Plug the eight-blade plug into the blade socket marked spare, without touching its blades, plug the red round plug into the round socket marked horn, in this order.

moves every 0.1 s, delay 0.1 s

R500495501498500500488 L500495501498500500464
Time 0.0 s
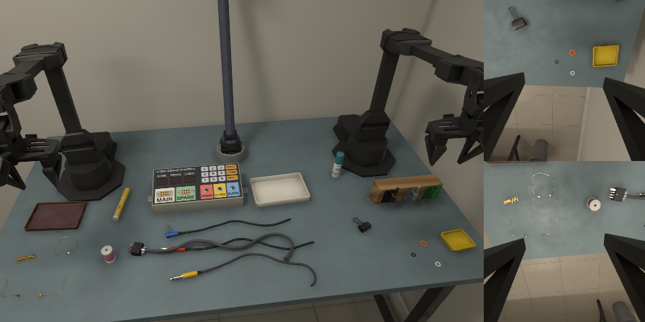C542 R389633376500600501599500513066 L617635398500600501599500512066

R501496502497502500500 L497495501496502501500
R503498503495506501500 L492495503494506502500
R507502504493511503500 L485499503491511503500
R511506505491515505500 L478502503488516505500
R514509505490518506500 L473505502486519507500
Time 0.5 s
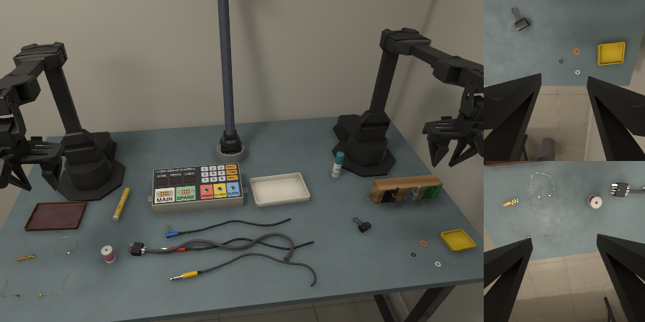C542 R391635376497600499600503505054 L615637398498600498600502506034

R516512504490520506500 L470508501486520508500
R516516503490521507500 L469510501486521508500
R517521502491521507500 L469510501486521508500
R517522502491521508500 L469510501486521509500
R517521501492521508500 L469510501486521509500
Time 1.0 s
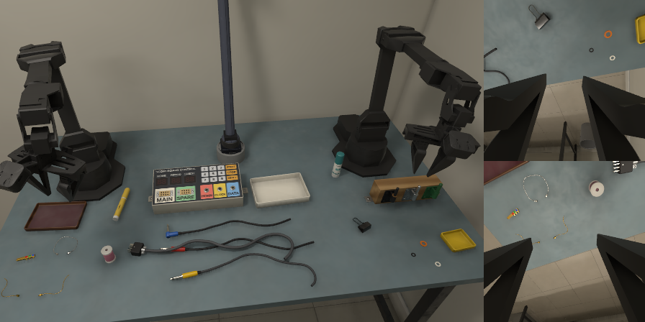C542 R397643377486599492596512474054 L604644398485598487597512477030

R517522501492521508500 L469510501486521509500
R517522500492520508500 L469510501485521509500
R518522501492520508500 L469512500486521509500
R518522501492520508500 L469515499488521509500
R519521500492521508500 L469516499488521509500
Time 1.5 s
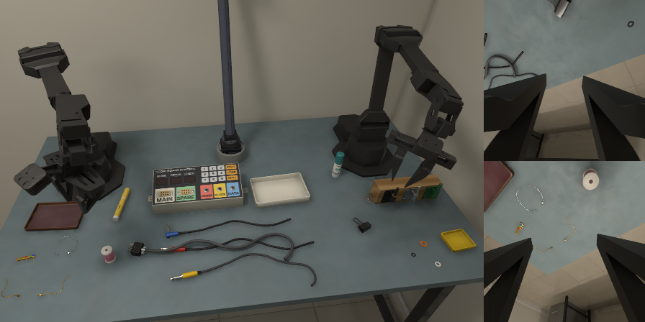C542 R403651378472595488582517445054 L593651397468593479583517447030

R519519500492521508500 L469516499488521509500
R519519500492522508500 L469517499489520509500
R518518500492522508500 L469518499489520509500
R519518500491521507500 L469519499490520509500
R519518500491521507500 L469519499489520509500
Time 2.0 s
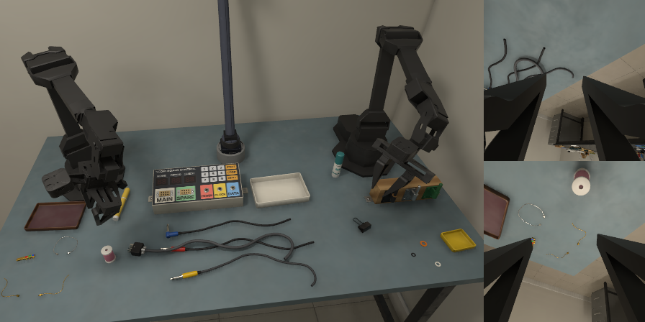C542 R410660378458590489558517421054 L581658397452585478562515423030

R519518500491521507500 L469519499490520510500
R519517500492522507500 L469519500490520510500
R520517500492522507500 L469518501490521510500
R520517501492522507500 L469518501490521509500
R520518502492522507500 L471517501491519509500
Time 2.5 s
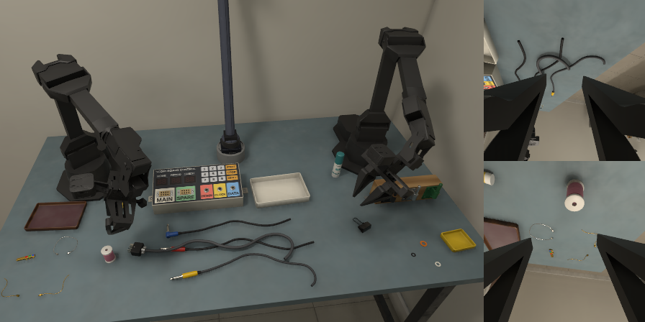C542 R416669379447585495529513405054 L570666397436575483535508407030

R520518502492522507500 L473516500491517508500
R521519502493522507500 L479513500493513507500
R521519502493521506500 L485509499495509505500
R521520502493519506500 L491505499
R522522502494515504500 L495502500
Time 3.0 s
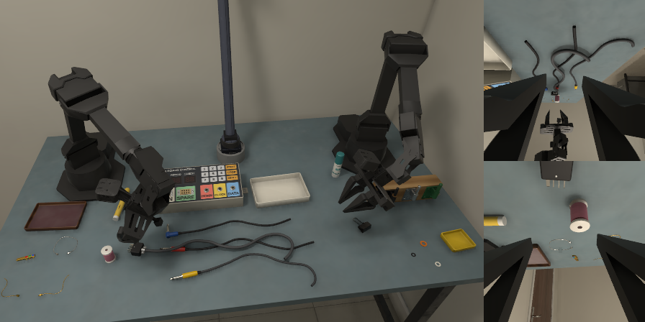C542 R423678380438579504498504400054 L562671397427568489514500401030

R522524501496511503500
R522525500497506501500
R518522500
R514515499
R510508499
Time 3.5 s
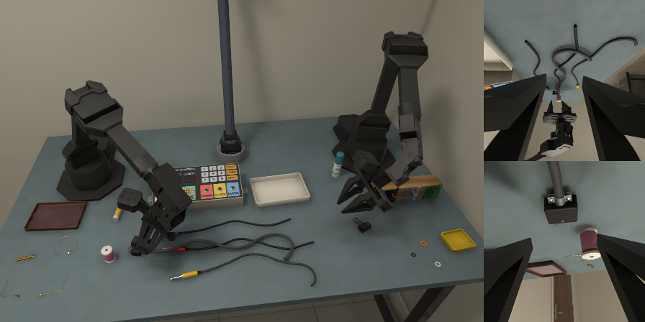C542 R430688381435576509486500401054 L561672397427567490514500401030

hold
hold
R505497497
R505497497498500498494
R501500498499499500500
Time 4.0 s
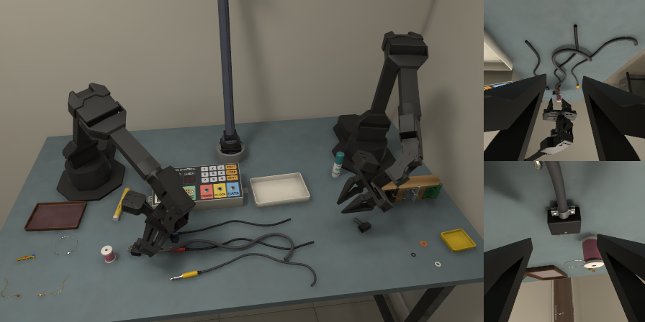C542 R431690382435576509486500401054 L561672397427567490514500401030

R496504498500499504500
R492511499501498507500
R489517499501498508500
R489518500501498507500
R491517501501498505500
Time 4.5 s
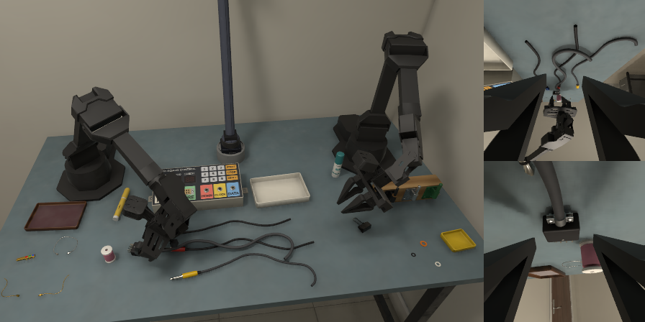C542 R429694381431572509488500401048 L561672397427567490514500401030

R493513501
R494508500
hold
R497501499
hold
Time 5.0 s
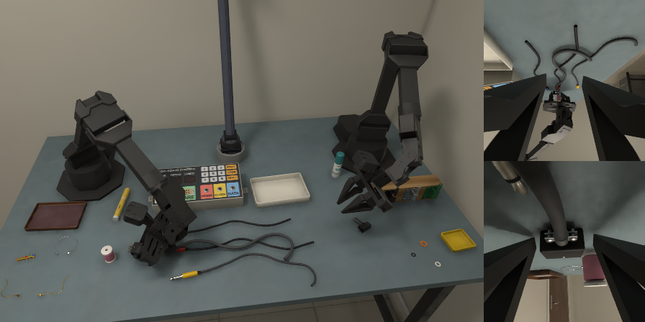C542 R427698382429569509489501401048 L561672397427567490514500401030

R498499499499501500460
R498499499499501500460
R498499499499500500460
R499499499500500500465
hold
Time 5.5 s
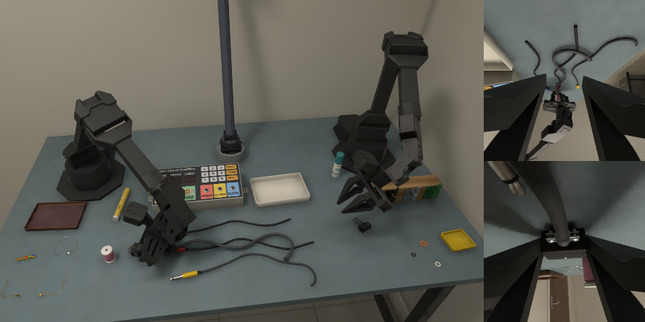C542 R426698382428569509489501401032 L561672397427567490514500401030

hold
R500485497500499497500
R500471495501497493500
R500458492503495490500
R501447491504494487500
R502448494507495485500
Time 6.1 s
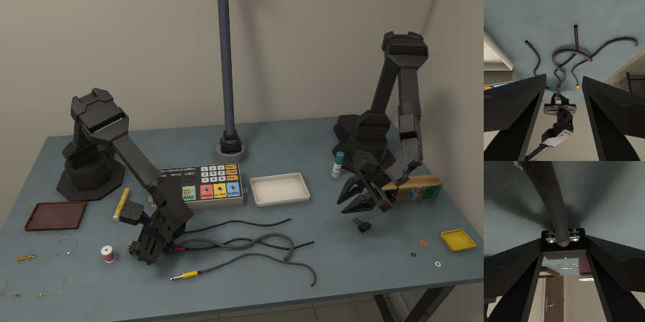C542 R426694381431572509493506400032 L561672397427567490514500401030

R504453498509497484500
R508462503511500482500
R511469507512503481500
R514475510513504480500
R515478512514504480500
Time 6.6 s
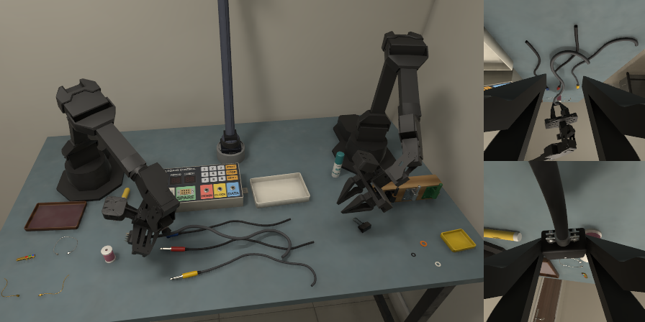C542 R427685383444580522498525403032 L561672397427567490514500401030

R516479512514502479500
R515479512514500479500
R514480512514498479500
R513480513514497479500
R513481513514495479500
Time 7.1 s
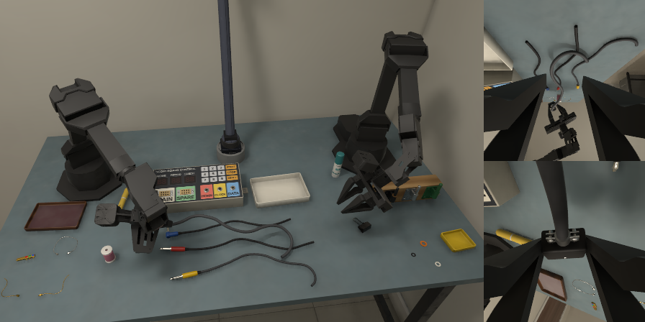C542 R432683389463583543505548412032 L561672397427567490514500401030

R513482514514495479500
R512487515515494480500
R511492515516493481500
R511493515515491481500
R511493514515490481500
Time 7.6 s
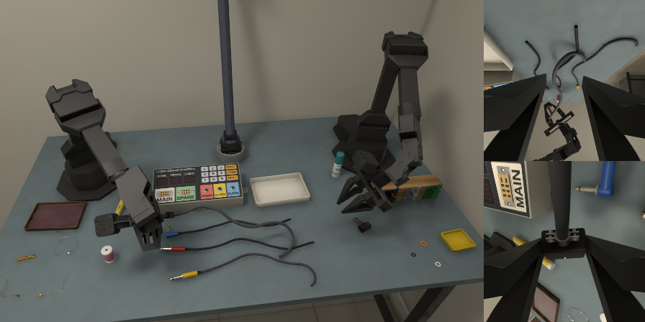C542 R437681394479579558526562426032 L561672397427567490514500401030

R510494514514490481500
R510493514514489481500
R510493515513489481500
R511492516512488481500
R512492516511487481500
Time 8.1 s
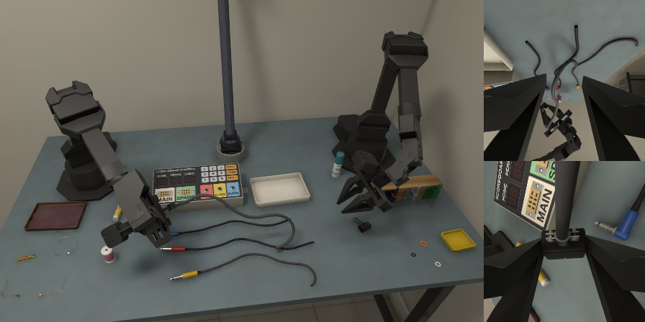C542 R441680399489571569553563443032 L561672397427567490514500401030

R512492516511486481500
R513492515510485480500
R514491513509486480500
R514491513508486480500
R514490513507485480500
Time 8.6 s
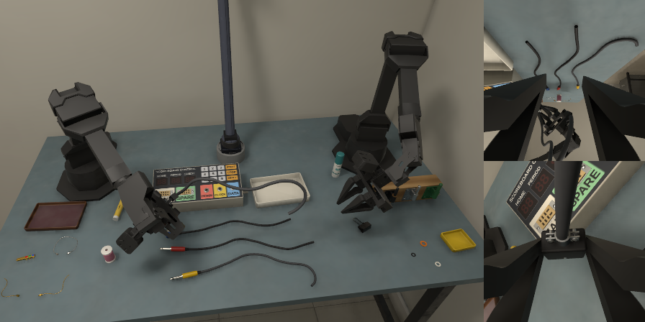C542 R445678404492563577576553464032 L561672397427567490514500401030

R514490513506485479500
R514490513505484479500
R515490513505484479500
R515490513505484479500
R515489514505484479500
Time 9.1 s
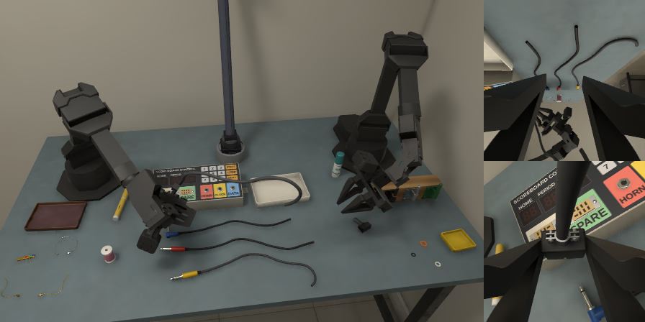C542 R450676410492559581593533485032 L561672397427567490514500401030

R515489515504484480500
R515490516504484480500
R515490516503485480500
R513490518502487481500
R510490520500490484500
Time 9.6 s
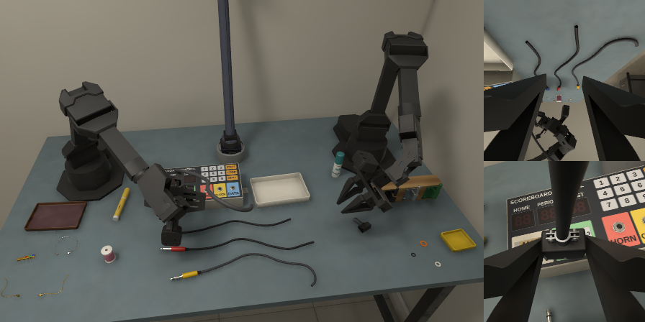C542 R454675416489556582599508507032 L561672397427567490514500401030

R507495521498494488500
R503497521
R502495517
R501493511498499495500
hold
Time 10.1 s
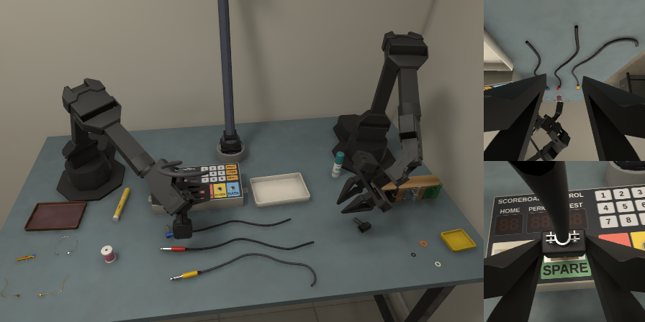C542 R456678423488556582599499514032 L561672397427567490514500401030

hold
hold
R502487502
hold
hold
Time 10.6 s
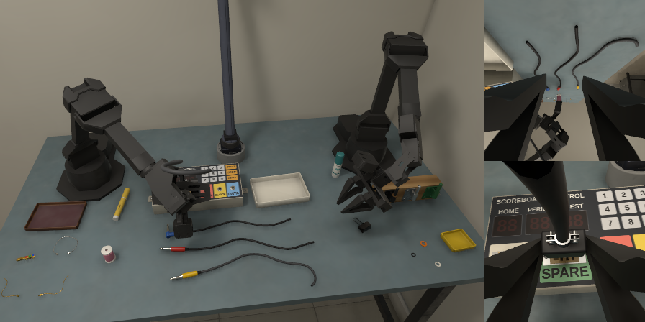C542 R455678423488556582599499515032 L561672397427567490514500401030

hold
hold
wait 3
R501491502495499496500
R500495503492498496500
R499498503491498496500
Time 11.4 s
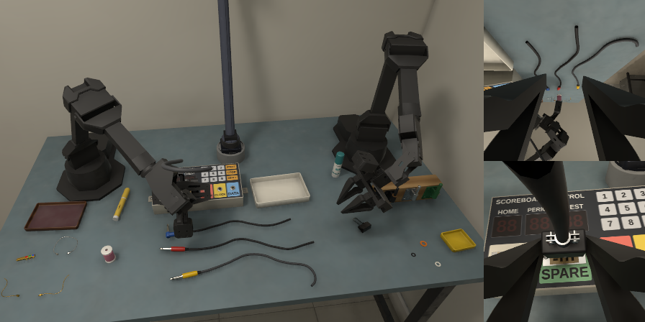C542 R455678424488556582599499515032 L561672397427567490514500401030

R499498503491498496500
R500496502
R501493502
hold
hold
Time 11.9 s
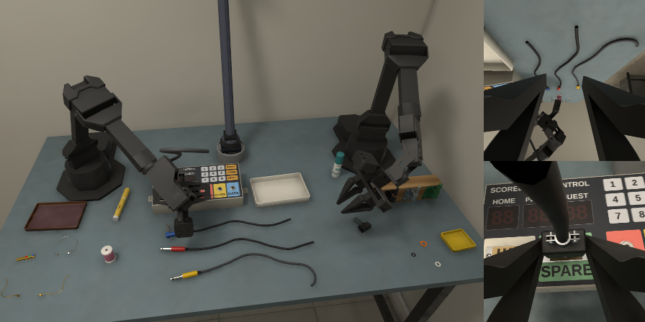C542 R455682425487561578599500517032 L561672397427567490514500401030

hold
hold
hold
R501493500499499497500
R501498500500499498500
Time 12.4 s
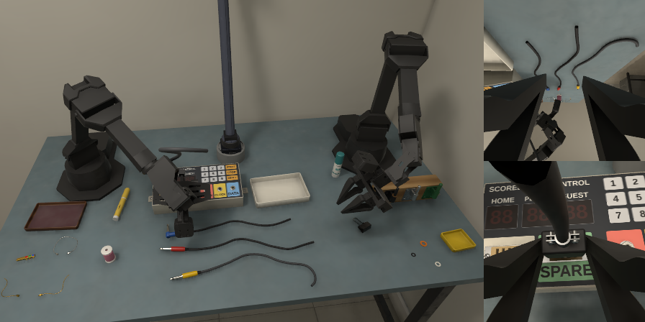C542 R455682425487562578599500517032 L561672397427567490514500401030

R500502501500500499500
R500504502500500500500
R500505502
hold
hold
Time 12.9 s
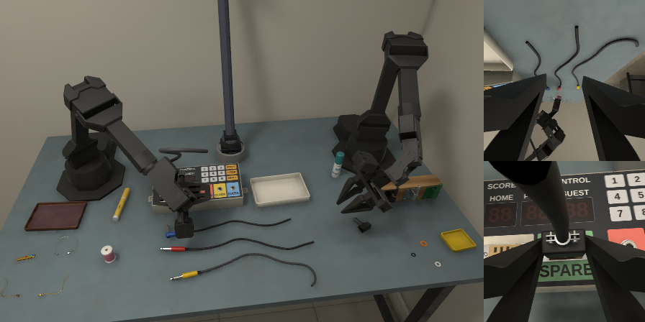C542 R455683425487562578599500517032 L561672397427567490514500401030

hold
R500503503
R500506504500499500500
R500510505500499501500
R499513505
R498515506500499502500
R498516506
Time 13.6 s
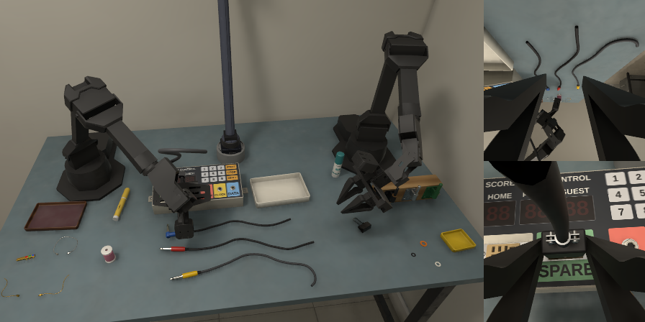C542 R455684425487562578599500517032 L561672397427567490514500401030

R498516506500498503500
R498516505
hold
hold
R498515505
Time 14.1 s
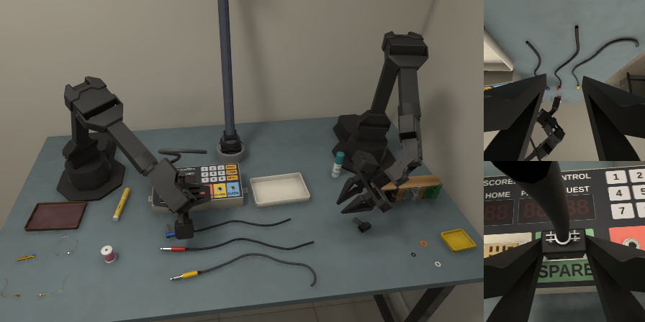C542 R455685425487562578599499517032 L561672397427567490514501401030

hold
hold
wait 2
R498513504
R500503502499499500500
R502492499498500498510
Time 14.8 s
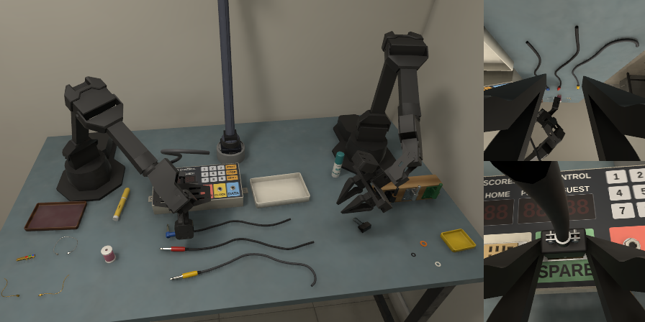C542 R455685425487561578599499517032 L561672397427567490514501401030

R503490499498500497506
R503489499
hold
R503487498
R503480497
R504472496498500496500
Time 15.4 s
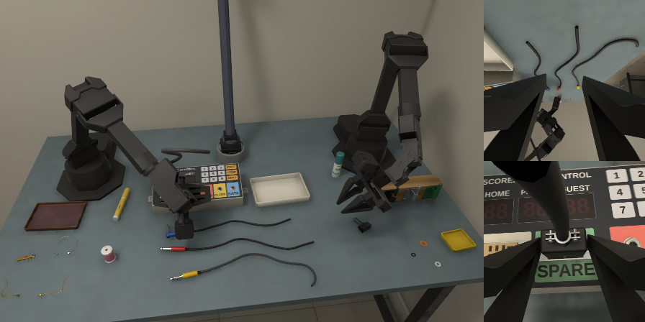C542 R455685425487562578599500517038 L561672397427567490514501401030

R504468495
R505467494
R504472495
hold
hold
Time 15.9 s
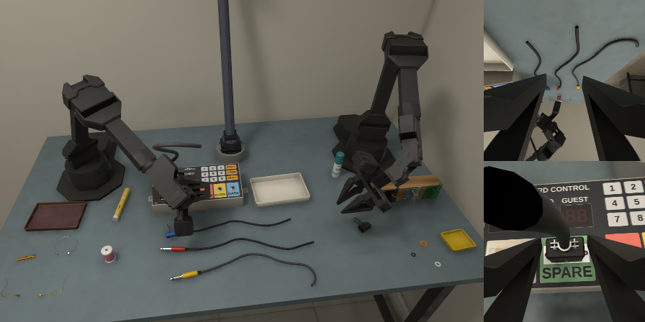C542 R455680425486561578599500517038 L561672397427567490514501401030

R504483498497501495462
hold
hold
hold
hold
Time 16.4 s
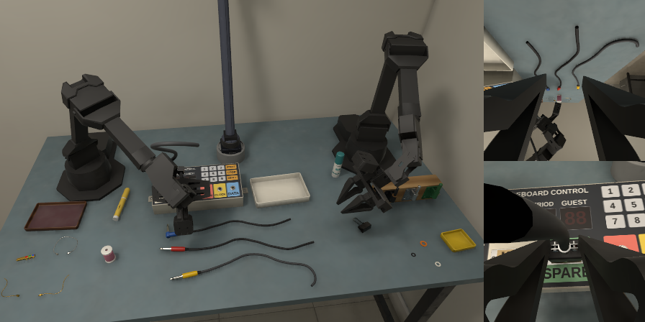C542 R455679424487561578599499517022 L561672397427567490514501401030

hold
R503487498498500496500
R502494502499500498500
R501502505501499499500
R500509506501499501500
R499515507500499502500
R498520506
R497522506499498503500
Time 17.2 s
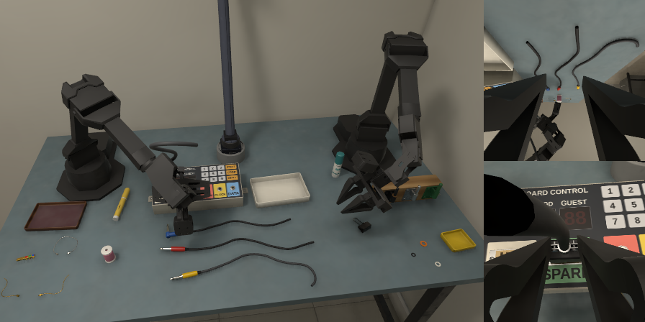C542 R455680425487561578599499517021 L561672397427567490514501401030

R497521505499498503500
hold
R497518505
hold
hold
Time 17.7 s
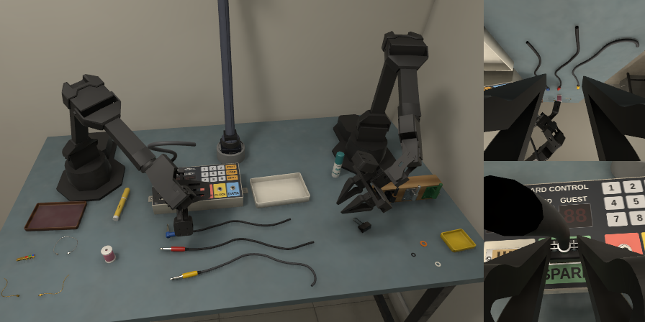C542 R455681425488561578599499516021 L561672398427567490514501401030

hold
hold
hold
hold
hold
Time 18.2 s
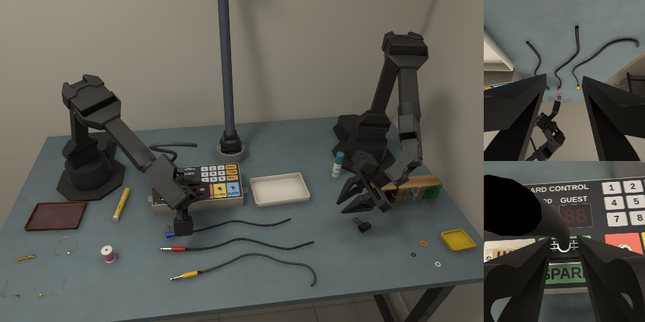C542 R455681425488561578599499516021 L561672398427567490514501401030

hold
R499506503501499501500
R501497501503500499500
R501499501
R500503501502500500500
R499508501500499501500
R498513501499499503500
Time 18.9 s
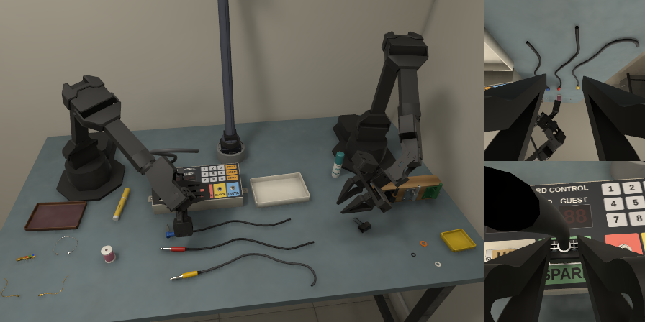C542 R455681425488560579599498516021 L561672398427567490514501401030

R497517501
R497519501499499504500
R497520501
hold
hold
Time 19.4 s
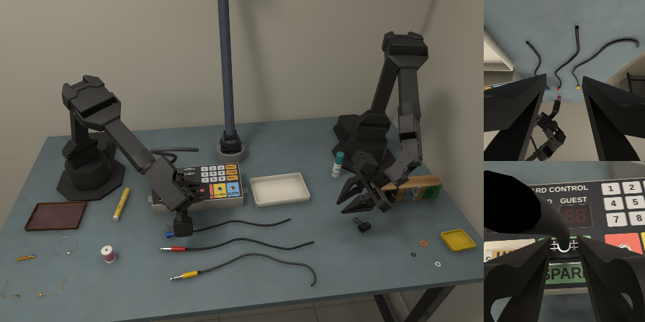C542 R455681425488560579599498516021 L561672398427567490514501401030

hold
R499508501499499502500
R501498500500499499500
R502490499499500498500
R503485498499500496500
R503483498
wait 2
R503483498499500496515
hold
R504485497498500496500
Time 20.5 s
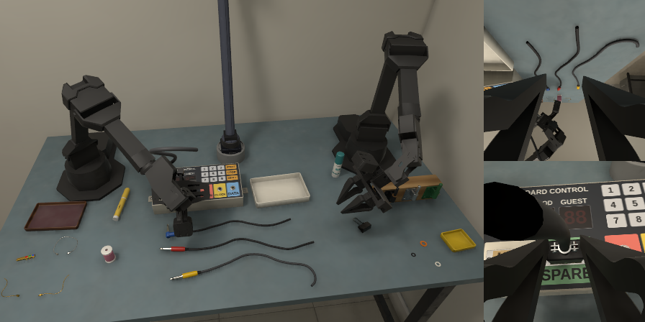C542 R455681425488559580599498516030 L561672398427567490514501401030

R504486497
hold
hold
hold
hold
R503492492498500498500 L488496495498500501503
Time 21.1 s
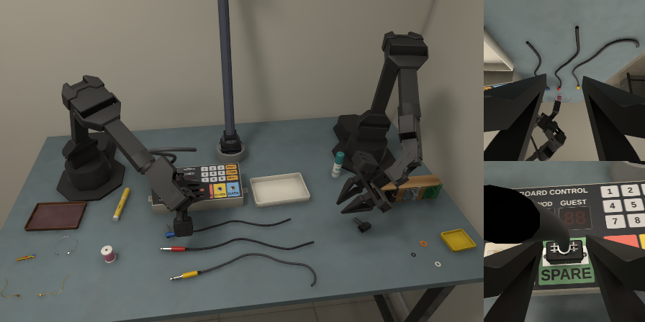C542 R455680425488559580599498516036 L561672398427567490514501401030

R503496484498500499500 L477496492
R501496471 L460498489
R497496460498500499500 L448500488
R485492456496500498500 L438502488
R471487458493500498500 L432503489
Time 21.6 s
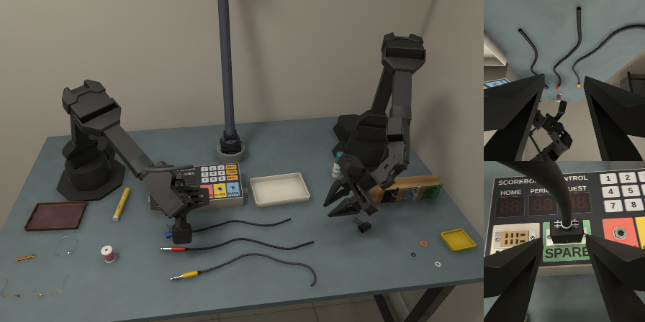C542 R455680417488561579599498516036 L550673395427567490514500401033

R456481464489501497500 L430503489498499500500
R445473470486501496500 L429504489
R436467475484501495500 L429503489498500500500
R433469477483501495500 L430503489
R431473477483501496500 L430503490
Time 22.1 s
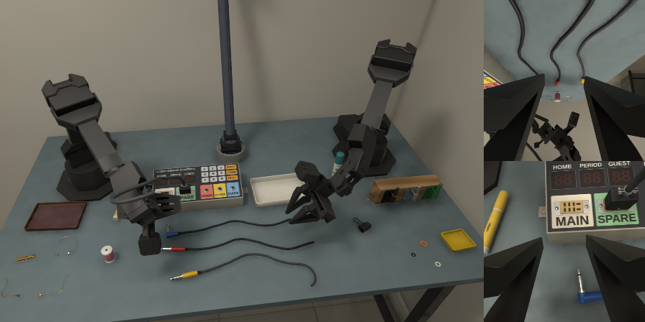C542 R436676404489570571599498517036 L524676392427568489515500401033

R431475477484501497500 L430504490
R431476478484501498500 L429503490
R431475479485501498500 L429503490498500500500
R431475479484501498500 L429503490
R431475479484501498500 L429503491
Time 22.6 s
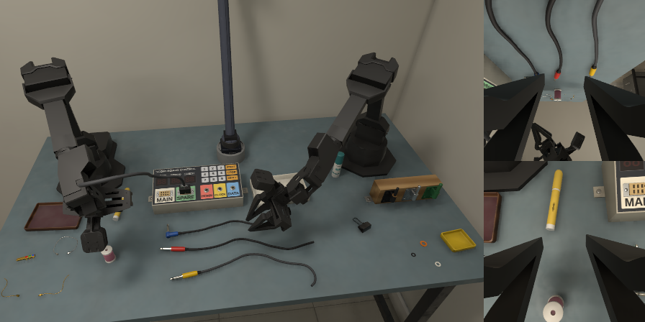C542 R410669396491581558599499517036 L498680388428569489515500401033

R431474478483501498500 L429503492
R431473476483501498500 L430503493498501501500
R431473477483501499500 L434504494
R432474478484501499500 L441506495
R437474479484502499500 L451508497
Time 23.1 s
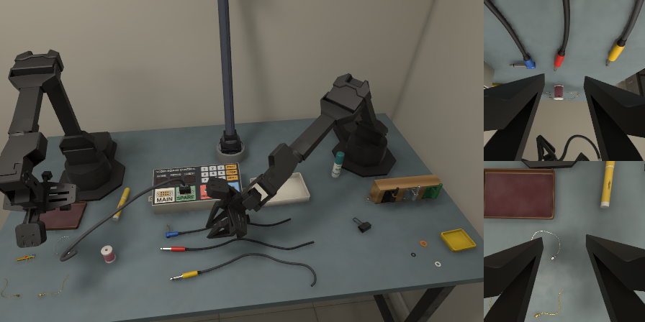C542 R384662387493590544598499517036 L473684385428569489515500401033

R443475481485502499500 L461508498
R457478486487501500500 L473504499
R471482490 L482500499
R484485494
hold
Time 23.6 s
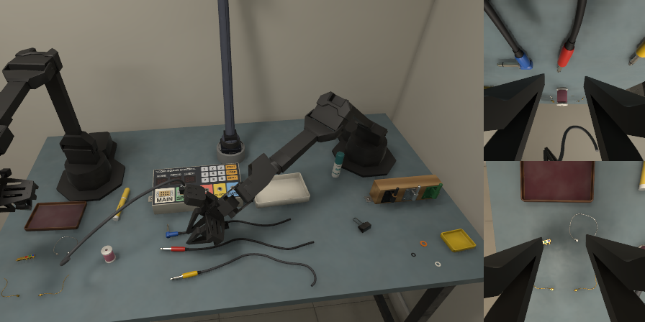C542 R366658382494594534599500516036 L461690385429569490514500401033

hold
R498489497494500500500
hold
hold
hold
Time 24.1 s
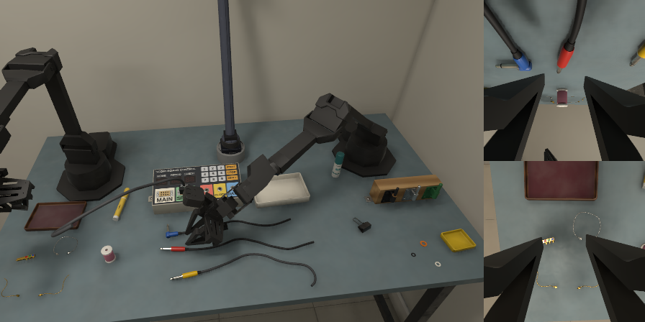C542 R365658382494594533599500516036 L461691385429569489514500401033

hold
hold
hold
hold
hold
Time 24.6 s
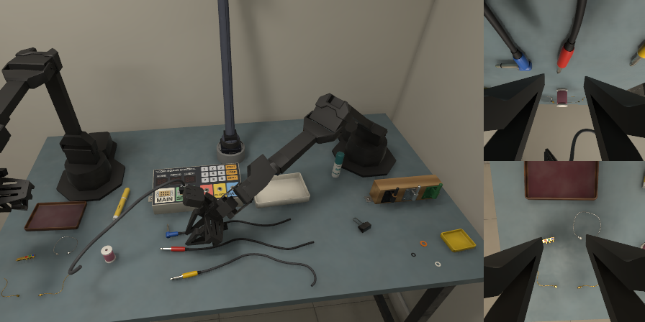C542 R365658382494594532599500516036 L461691385429569489514500401033

hold
hold
hold
hold
hold
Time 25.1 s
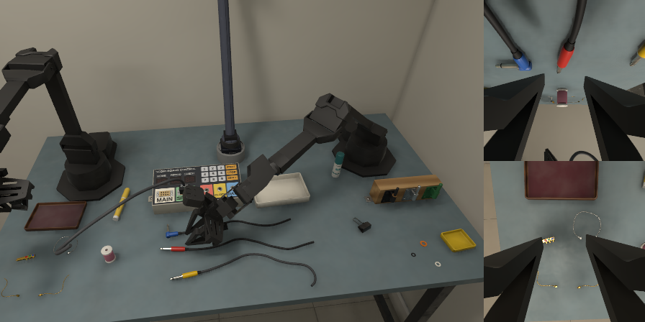C542 R365658381494594532599500516036 L461691385429569489514500401033

hold
hold
hold
hold
hold
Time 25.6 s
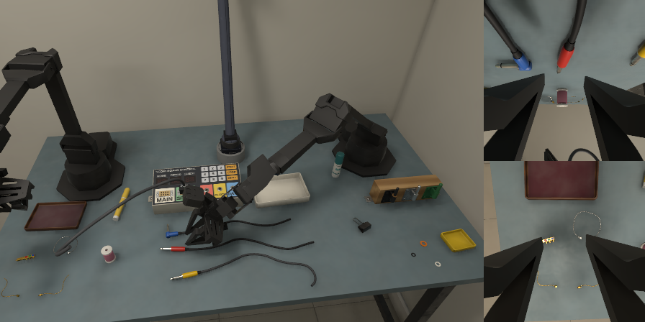C542 R365658381494594532599500516036 L461690385429569489514500401033

hold
hold
hold
hold
hold
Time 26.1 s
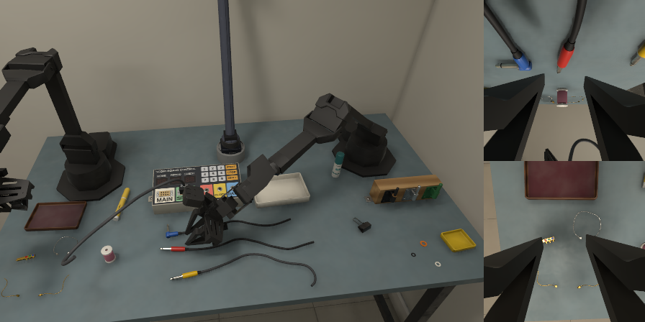C542 R365658381494594532599500516036 L461690385429569489514500401033

hold
hold
hold
hold
hold
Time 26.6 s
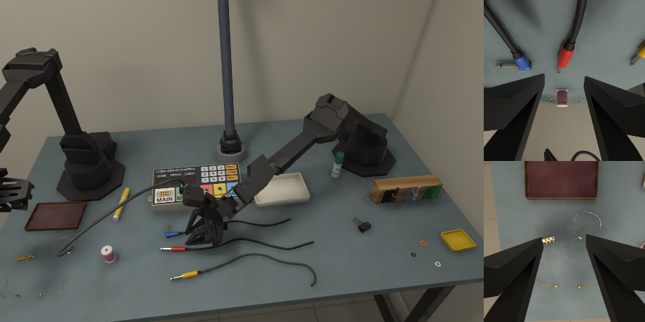C542 R365658381494594532599500516036 L461690385429569489514500401033

L492492499499500502494
L488496498500499502500
L482502498501499501500
L478506497501499501500
L477508497501499501500
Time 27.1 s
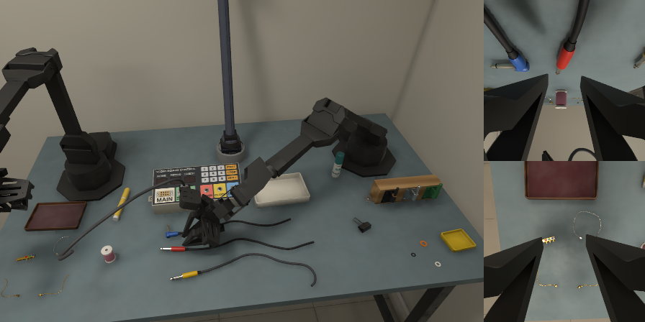C542 R365658381494595532599500516036 L458693384429570490516501401027

L479508497
L484507498
L487503499
L491499499
L493494499499499502473
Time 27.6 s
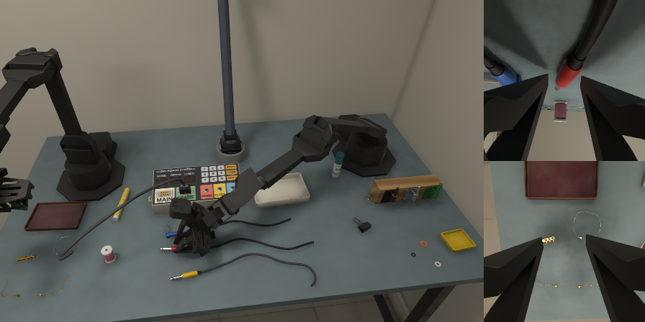C542 R365658381494595532599500516036 L452700383429570490516502401027

hold
L495490500
hold
hold
hold
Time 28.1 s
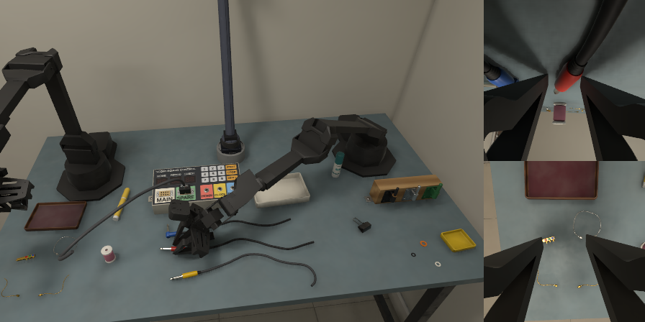C542 R365657381494595532599500516036 L452700383430570490517503402025

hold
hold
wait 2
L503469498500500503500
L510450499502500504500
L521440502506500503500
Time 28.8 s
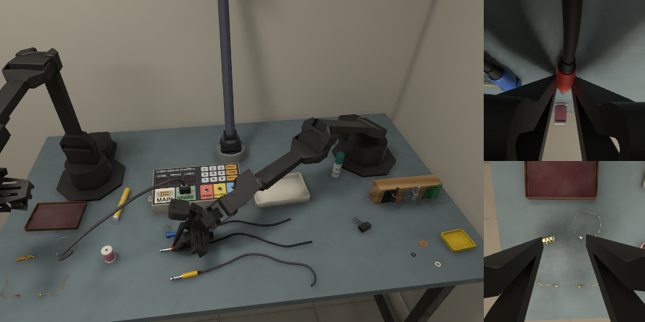C542 R365657381494595532599500516036 L451700383429570490517503402012

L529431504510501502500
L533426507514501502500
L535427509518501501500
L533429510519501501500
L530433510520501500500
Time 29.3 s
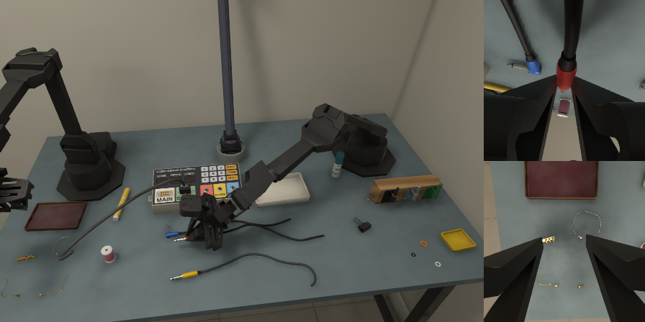C542 R365657381494595532599500516036 L463691387432574505517521404012

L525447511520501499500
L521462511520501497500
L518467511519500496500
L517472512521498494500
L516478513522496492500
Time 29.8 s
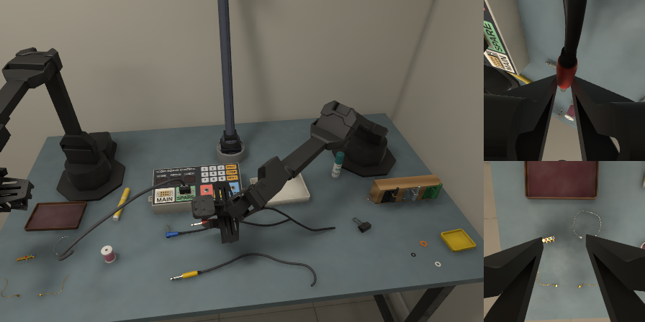C542 R365657381494595532599500516036 L473681392438573528519549415012

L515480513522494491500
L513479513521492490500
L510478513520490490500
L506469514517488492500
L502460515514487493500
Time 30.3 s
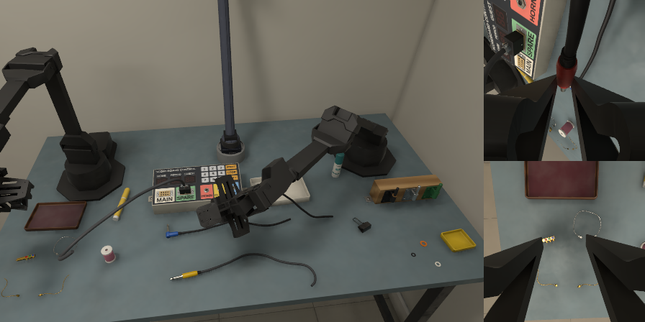C542 R365657381494595532599500516036 L479676398445570545535568436012

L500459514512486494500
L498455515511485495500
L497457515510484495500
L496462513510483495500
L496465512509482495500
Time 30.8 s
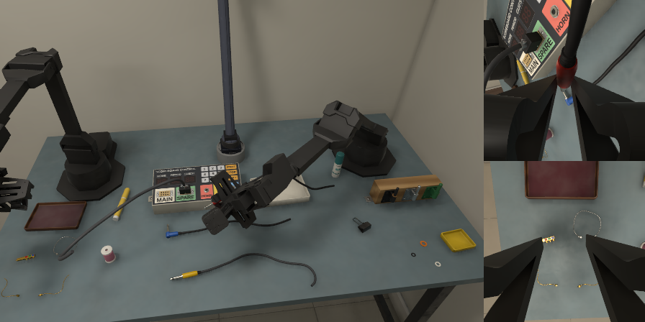C542 R365657381494595532599500516036 L480673402446568550557573462012

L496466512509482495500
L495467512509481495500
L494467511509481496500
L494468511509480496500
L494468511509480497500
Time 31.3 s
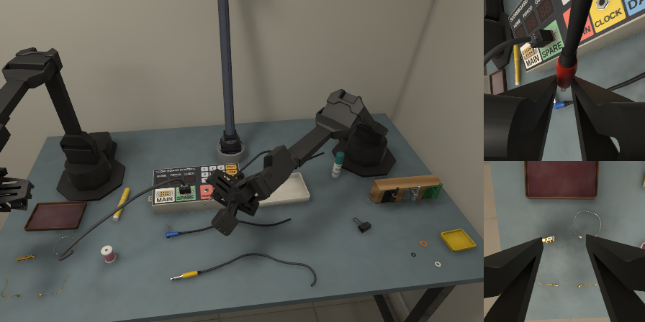C542 R365657381494595532599500516036 L479672406443567548573567492012

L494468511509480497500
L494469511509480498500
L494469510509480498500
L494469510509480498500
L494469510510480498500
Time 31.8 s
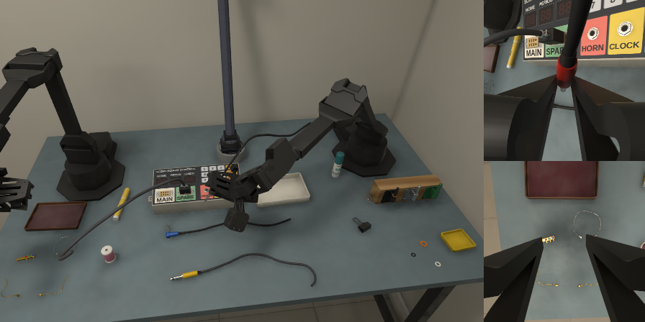C542 R365657381494595532599500516036 L478672410438566543578557524012

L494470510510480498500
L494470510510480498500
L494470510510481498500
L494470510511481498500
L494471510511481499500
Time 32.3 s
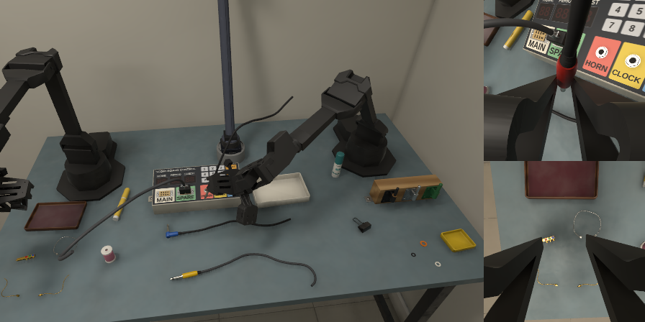C542 R365657381494595532599500516036 L476672413434566537573542554012

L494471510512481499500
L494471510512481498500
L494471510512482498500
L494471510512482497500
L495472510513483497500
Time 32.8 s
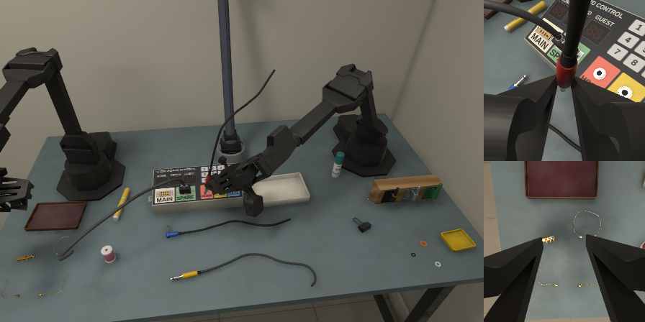C542 R365657381494595532599500516036 L475672416431565532558522578012

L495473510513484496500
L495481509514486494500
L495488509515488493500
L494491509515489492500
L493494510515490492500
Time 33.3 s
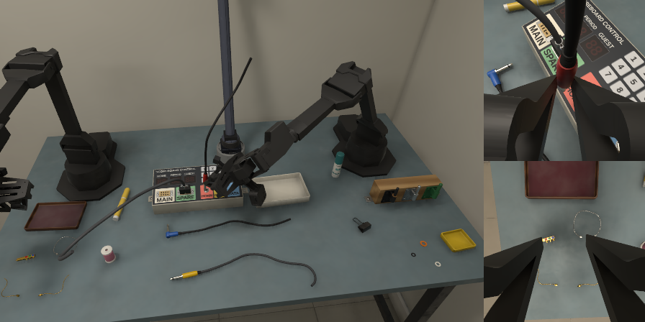C542 R365657381494595532599500516036 L473672420432566532540496592012

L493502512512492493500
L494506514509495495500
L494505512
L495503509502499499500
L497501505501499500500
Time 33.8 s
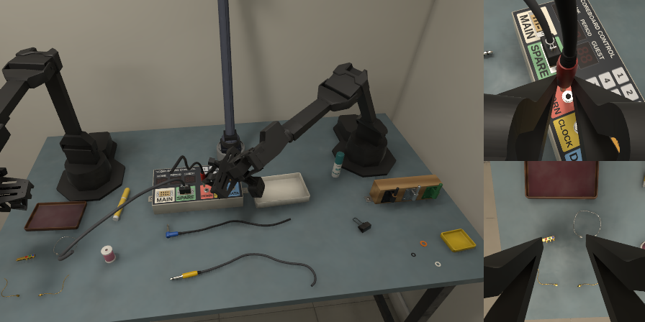C542 R365657381494595532599500516036 L472674424436568536529478593012

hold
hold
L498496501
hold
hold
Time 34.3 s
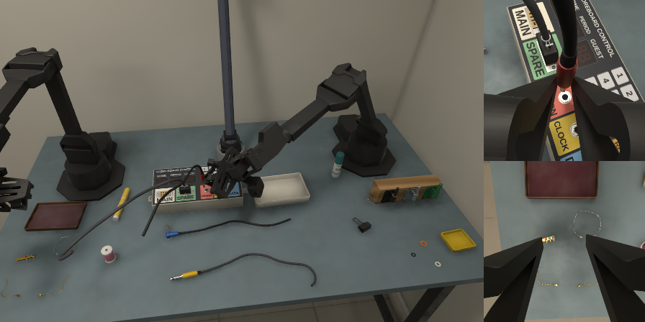C542 R365657381494595532599500516036 L471676425436568536528477593012

hold
hold
hold
hold
hold
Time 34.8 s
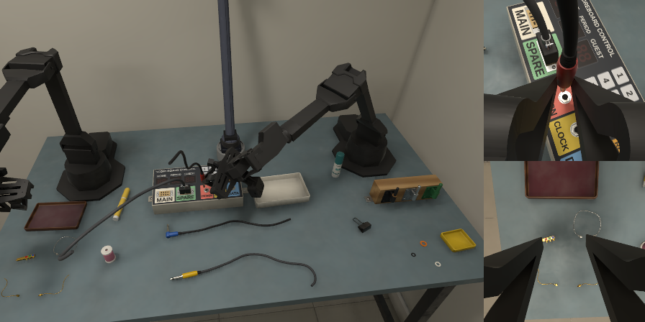C542 R365657381494595532599500516036 L471676425436568536528477593012

hold
hold
hold
hold
hold
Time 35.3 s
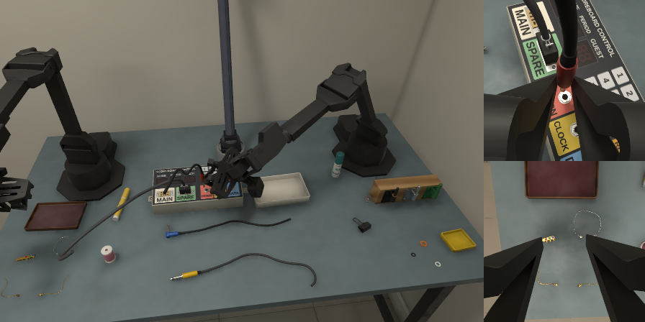C542 R365657381494595532599500516036 L471676425436568536528477593012

hold
hold
hold
hold
hold
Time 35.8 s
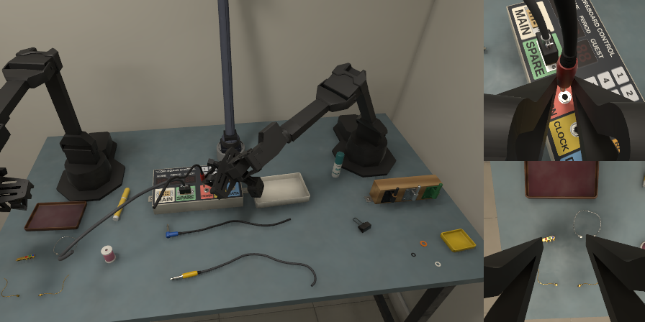C542 R365657381494595531599500516036 L471676425436568536528477593012

hold
hold
hold
hold
hold
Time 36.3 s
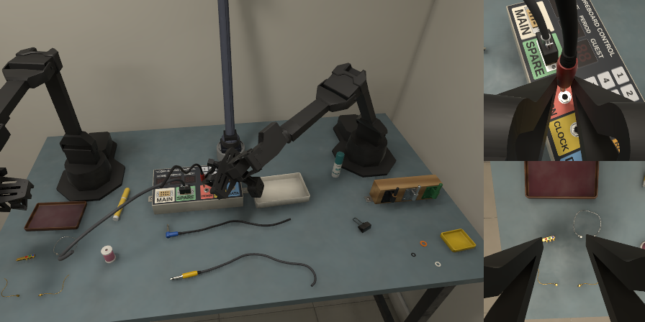C542 R365657381494595531599500516036 L471676425436568536528477593012

hold
hold
hold
hold
hold
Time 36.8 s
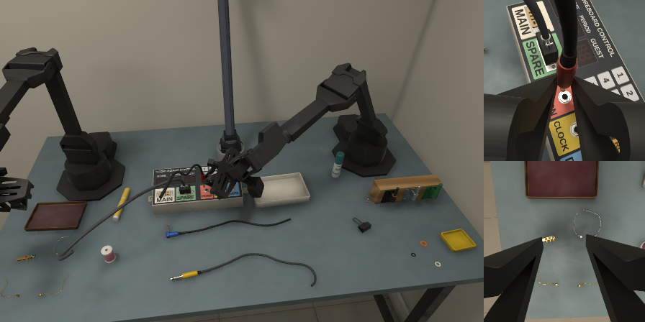C542 R365657381494595531599500516036 L471676425436568537528477593012

hold
hold
hold
hold
hold
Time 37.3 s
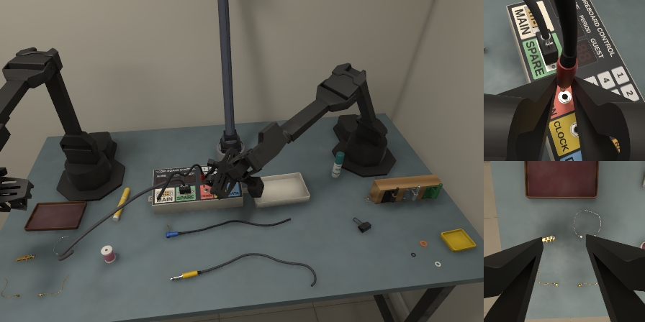C542 R365657381494595531599500516036 L471676425436568537528476593012

hold
L500485500499500504500
L502479500498500506500
L503479500498500507500
L502479499498500507500
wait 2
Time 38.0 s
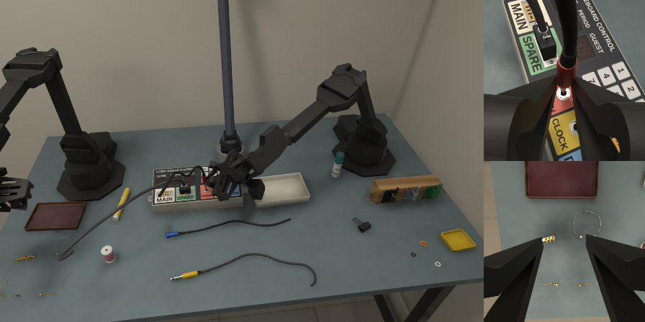C542 R365657381494595531599501516036 L472678426436567538529476593012

L499473498
hold
hold
L499473498
hold
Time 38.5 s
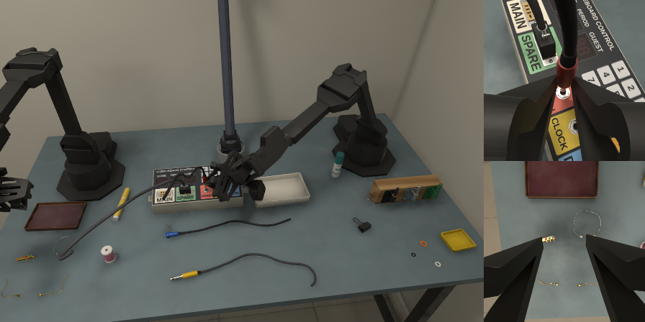C542 R365657381494595531599501516036 L473678426435566538530476592012

hold
hold
hold
hold
hold
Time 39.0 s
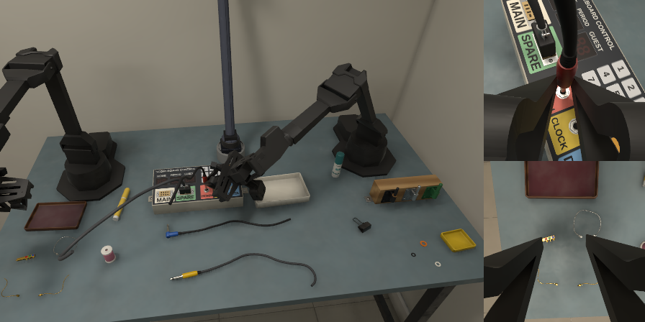C542 R365657381494595531599501516036 L473679426435566538530476592012

hold
hold
L498485498499499503500
L498496499501498500500
L499501500
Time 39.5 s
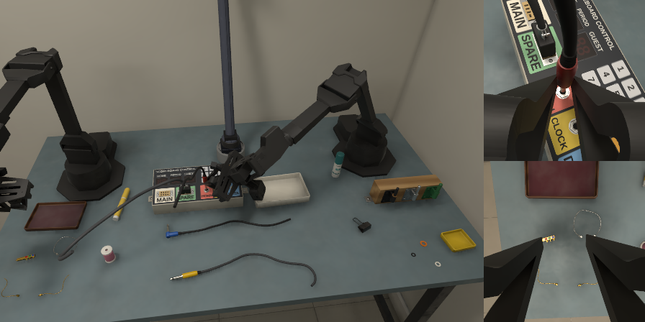C542 R365657381494595531599501516036 L473678426435566538530476592012

L500505502500500501500
L500508503
L499509504
L499510504
L501515505500500499500
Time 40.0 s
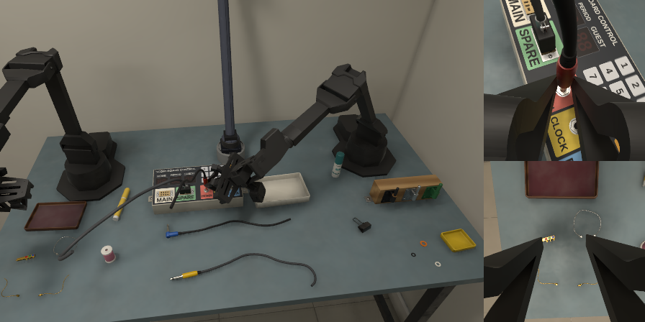C542 R365657381494595531599501516036 L473681427435566538529475592012

L502520507500501497500
L504527510501502495500
L506533512501503494500
L507535513501503494500
L508539514502504493500
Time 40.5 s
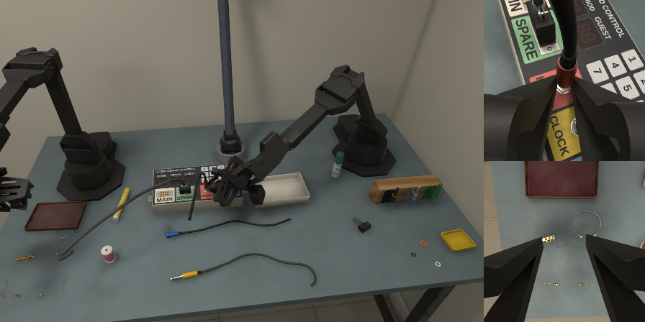C542 R365657381494595531599501516036 L473685427435566538529476592012

L509541515502504492500
hold
hold
hold
hold
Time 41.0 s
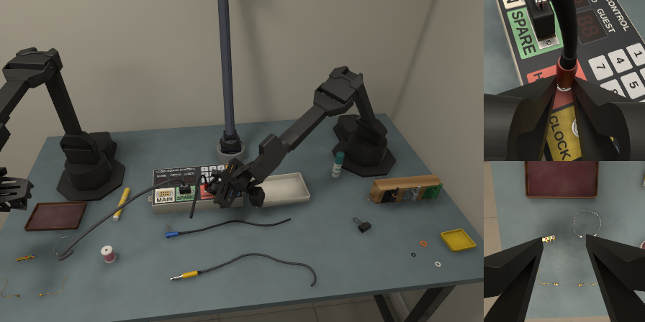C542 R365657381494595531599501516036 L473687428435566538529476592012

hold
hold
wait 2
L505516507501502496500
L501499501499501499500
L498484498498500502500
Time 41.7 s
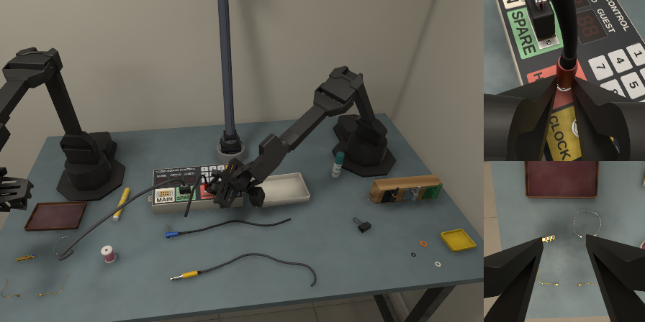C542 R365657381494595531599501516036 L473687428435566538529476592012

L495471495496499504500
L495469495
L495468495
hold
L495468495496500506500
hold
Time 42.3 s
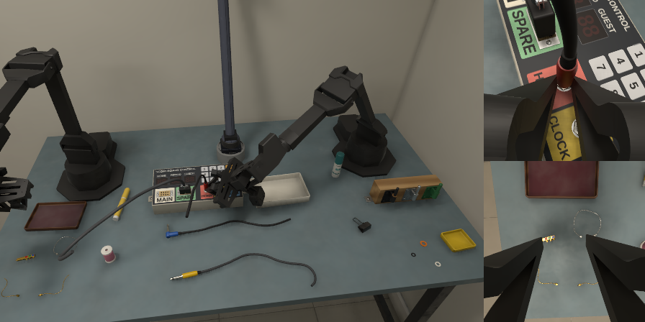C542 R365657381494595531599501516036 L472687428436567538529475593012

hold
hold
L495468495496500506519
hold
hold
hold
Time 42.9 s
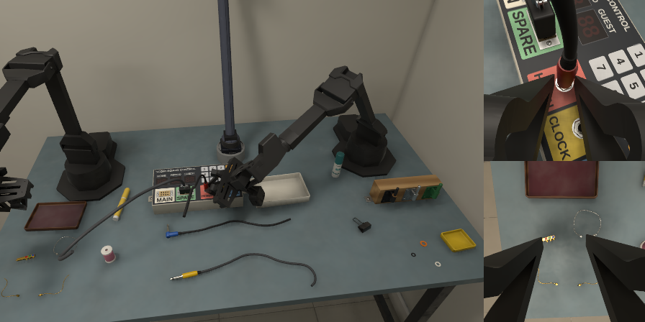C542 R365657381494595531599501516036 L472687428436567538529476593021

L497469495
L502470495497500505500
L508469494497500504500
L517466491497500503500
L524463487
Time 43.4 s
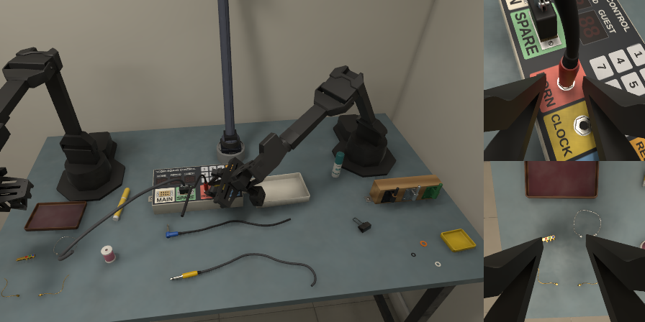C542 R365657381494595531599501516036 L473686427436567537529476593031

L531458484497500503500
L537454484496500502500
L542452489496499500500
L544452494495499498500
L543455500494499497500
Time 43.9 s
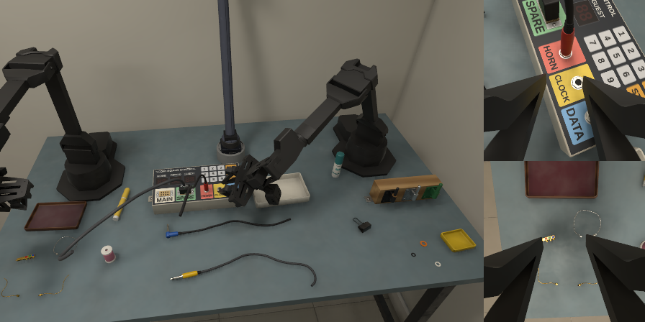C542 R365657381494595531599501516036 L485680423438569537528476593031

L540459503494499497500
L531465504495500498500
L521471503
L511476502496500501500
hold
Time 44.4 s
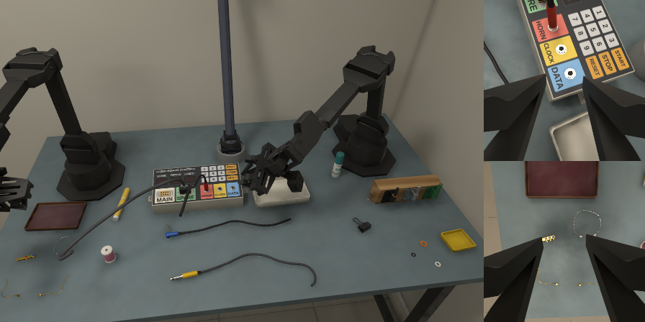C542 R365657381494595531599501516036 L499672423443574535526477594031

R500492500 L503480500
hold
hold
hold
hold
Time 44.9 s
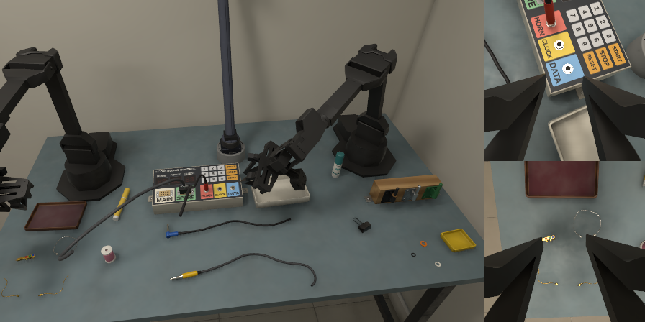C542 R365657381494595531599501516036 L500671423443575534526477594031

hold
hold
hold
hold
hold
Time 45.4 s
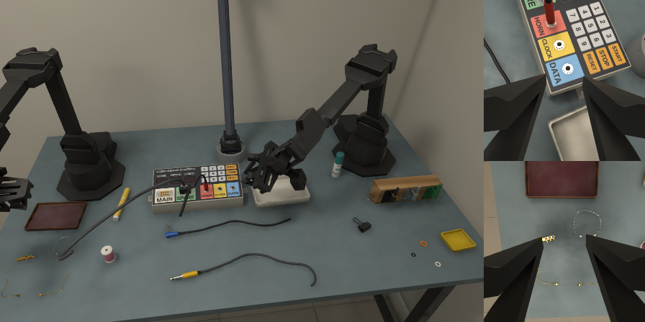C542 R365657381494595531599501516036 L500671423443575534526477594031

done
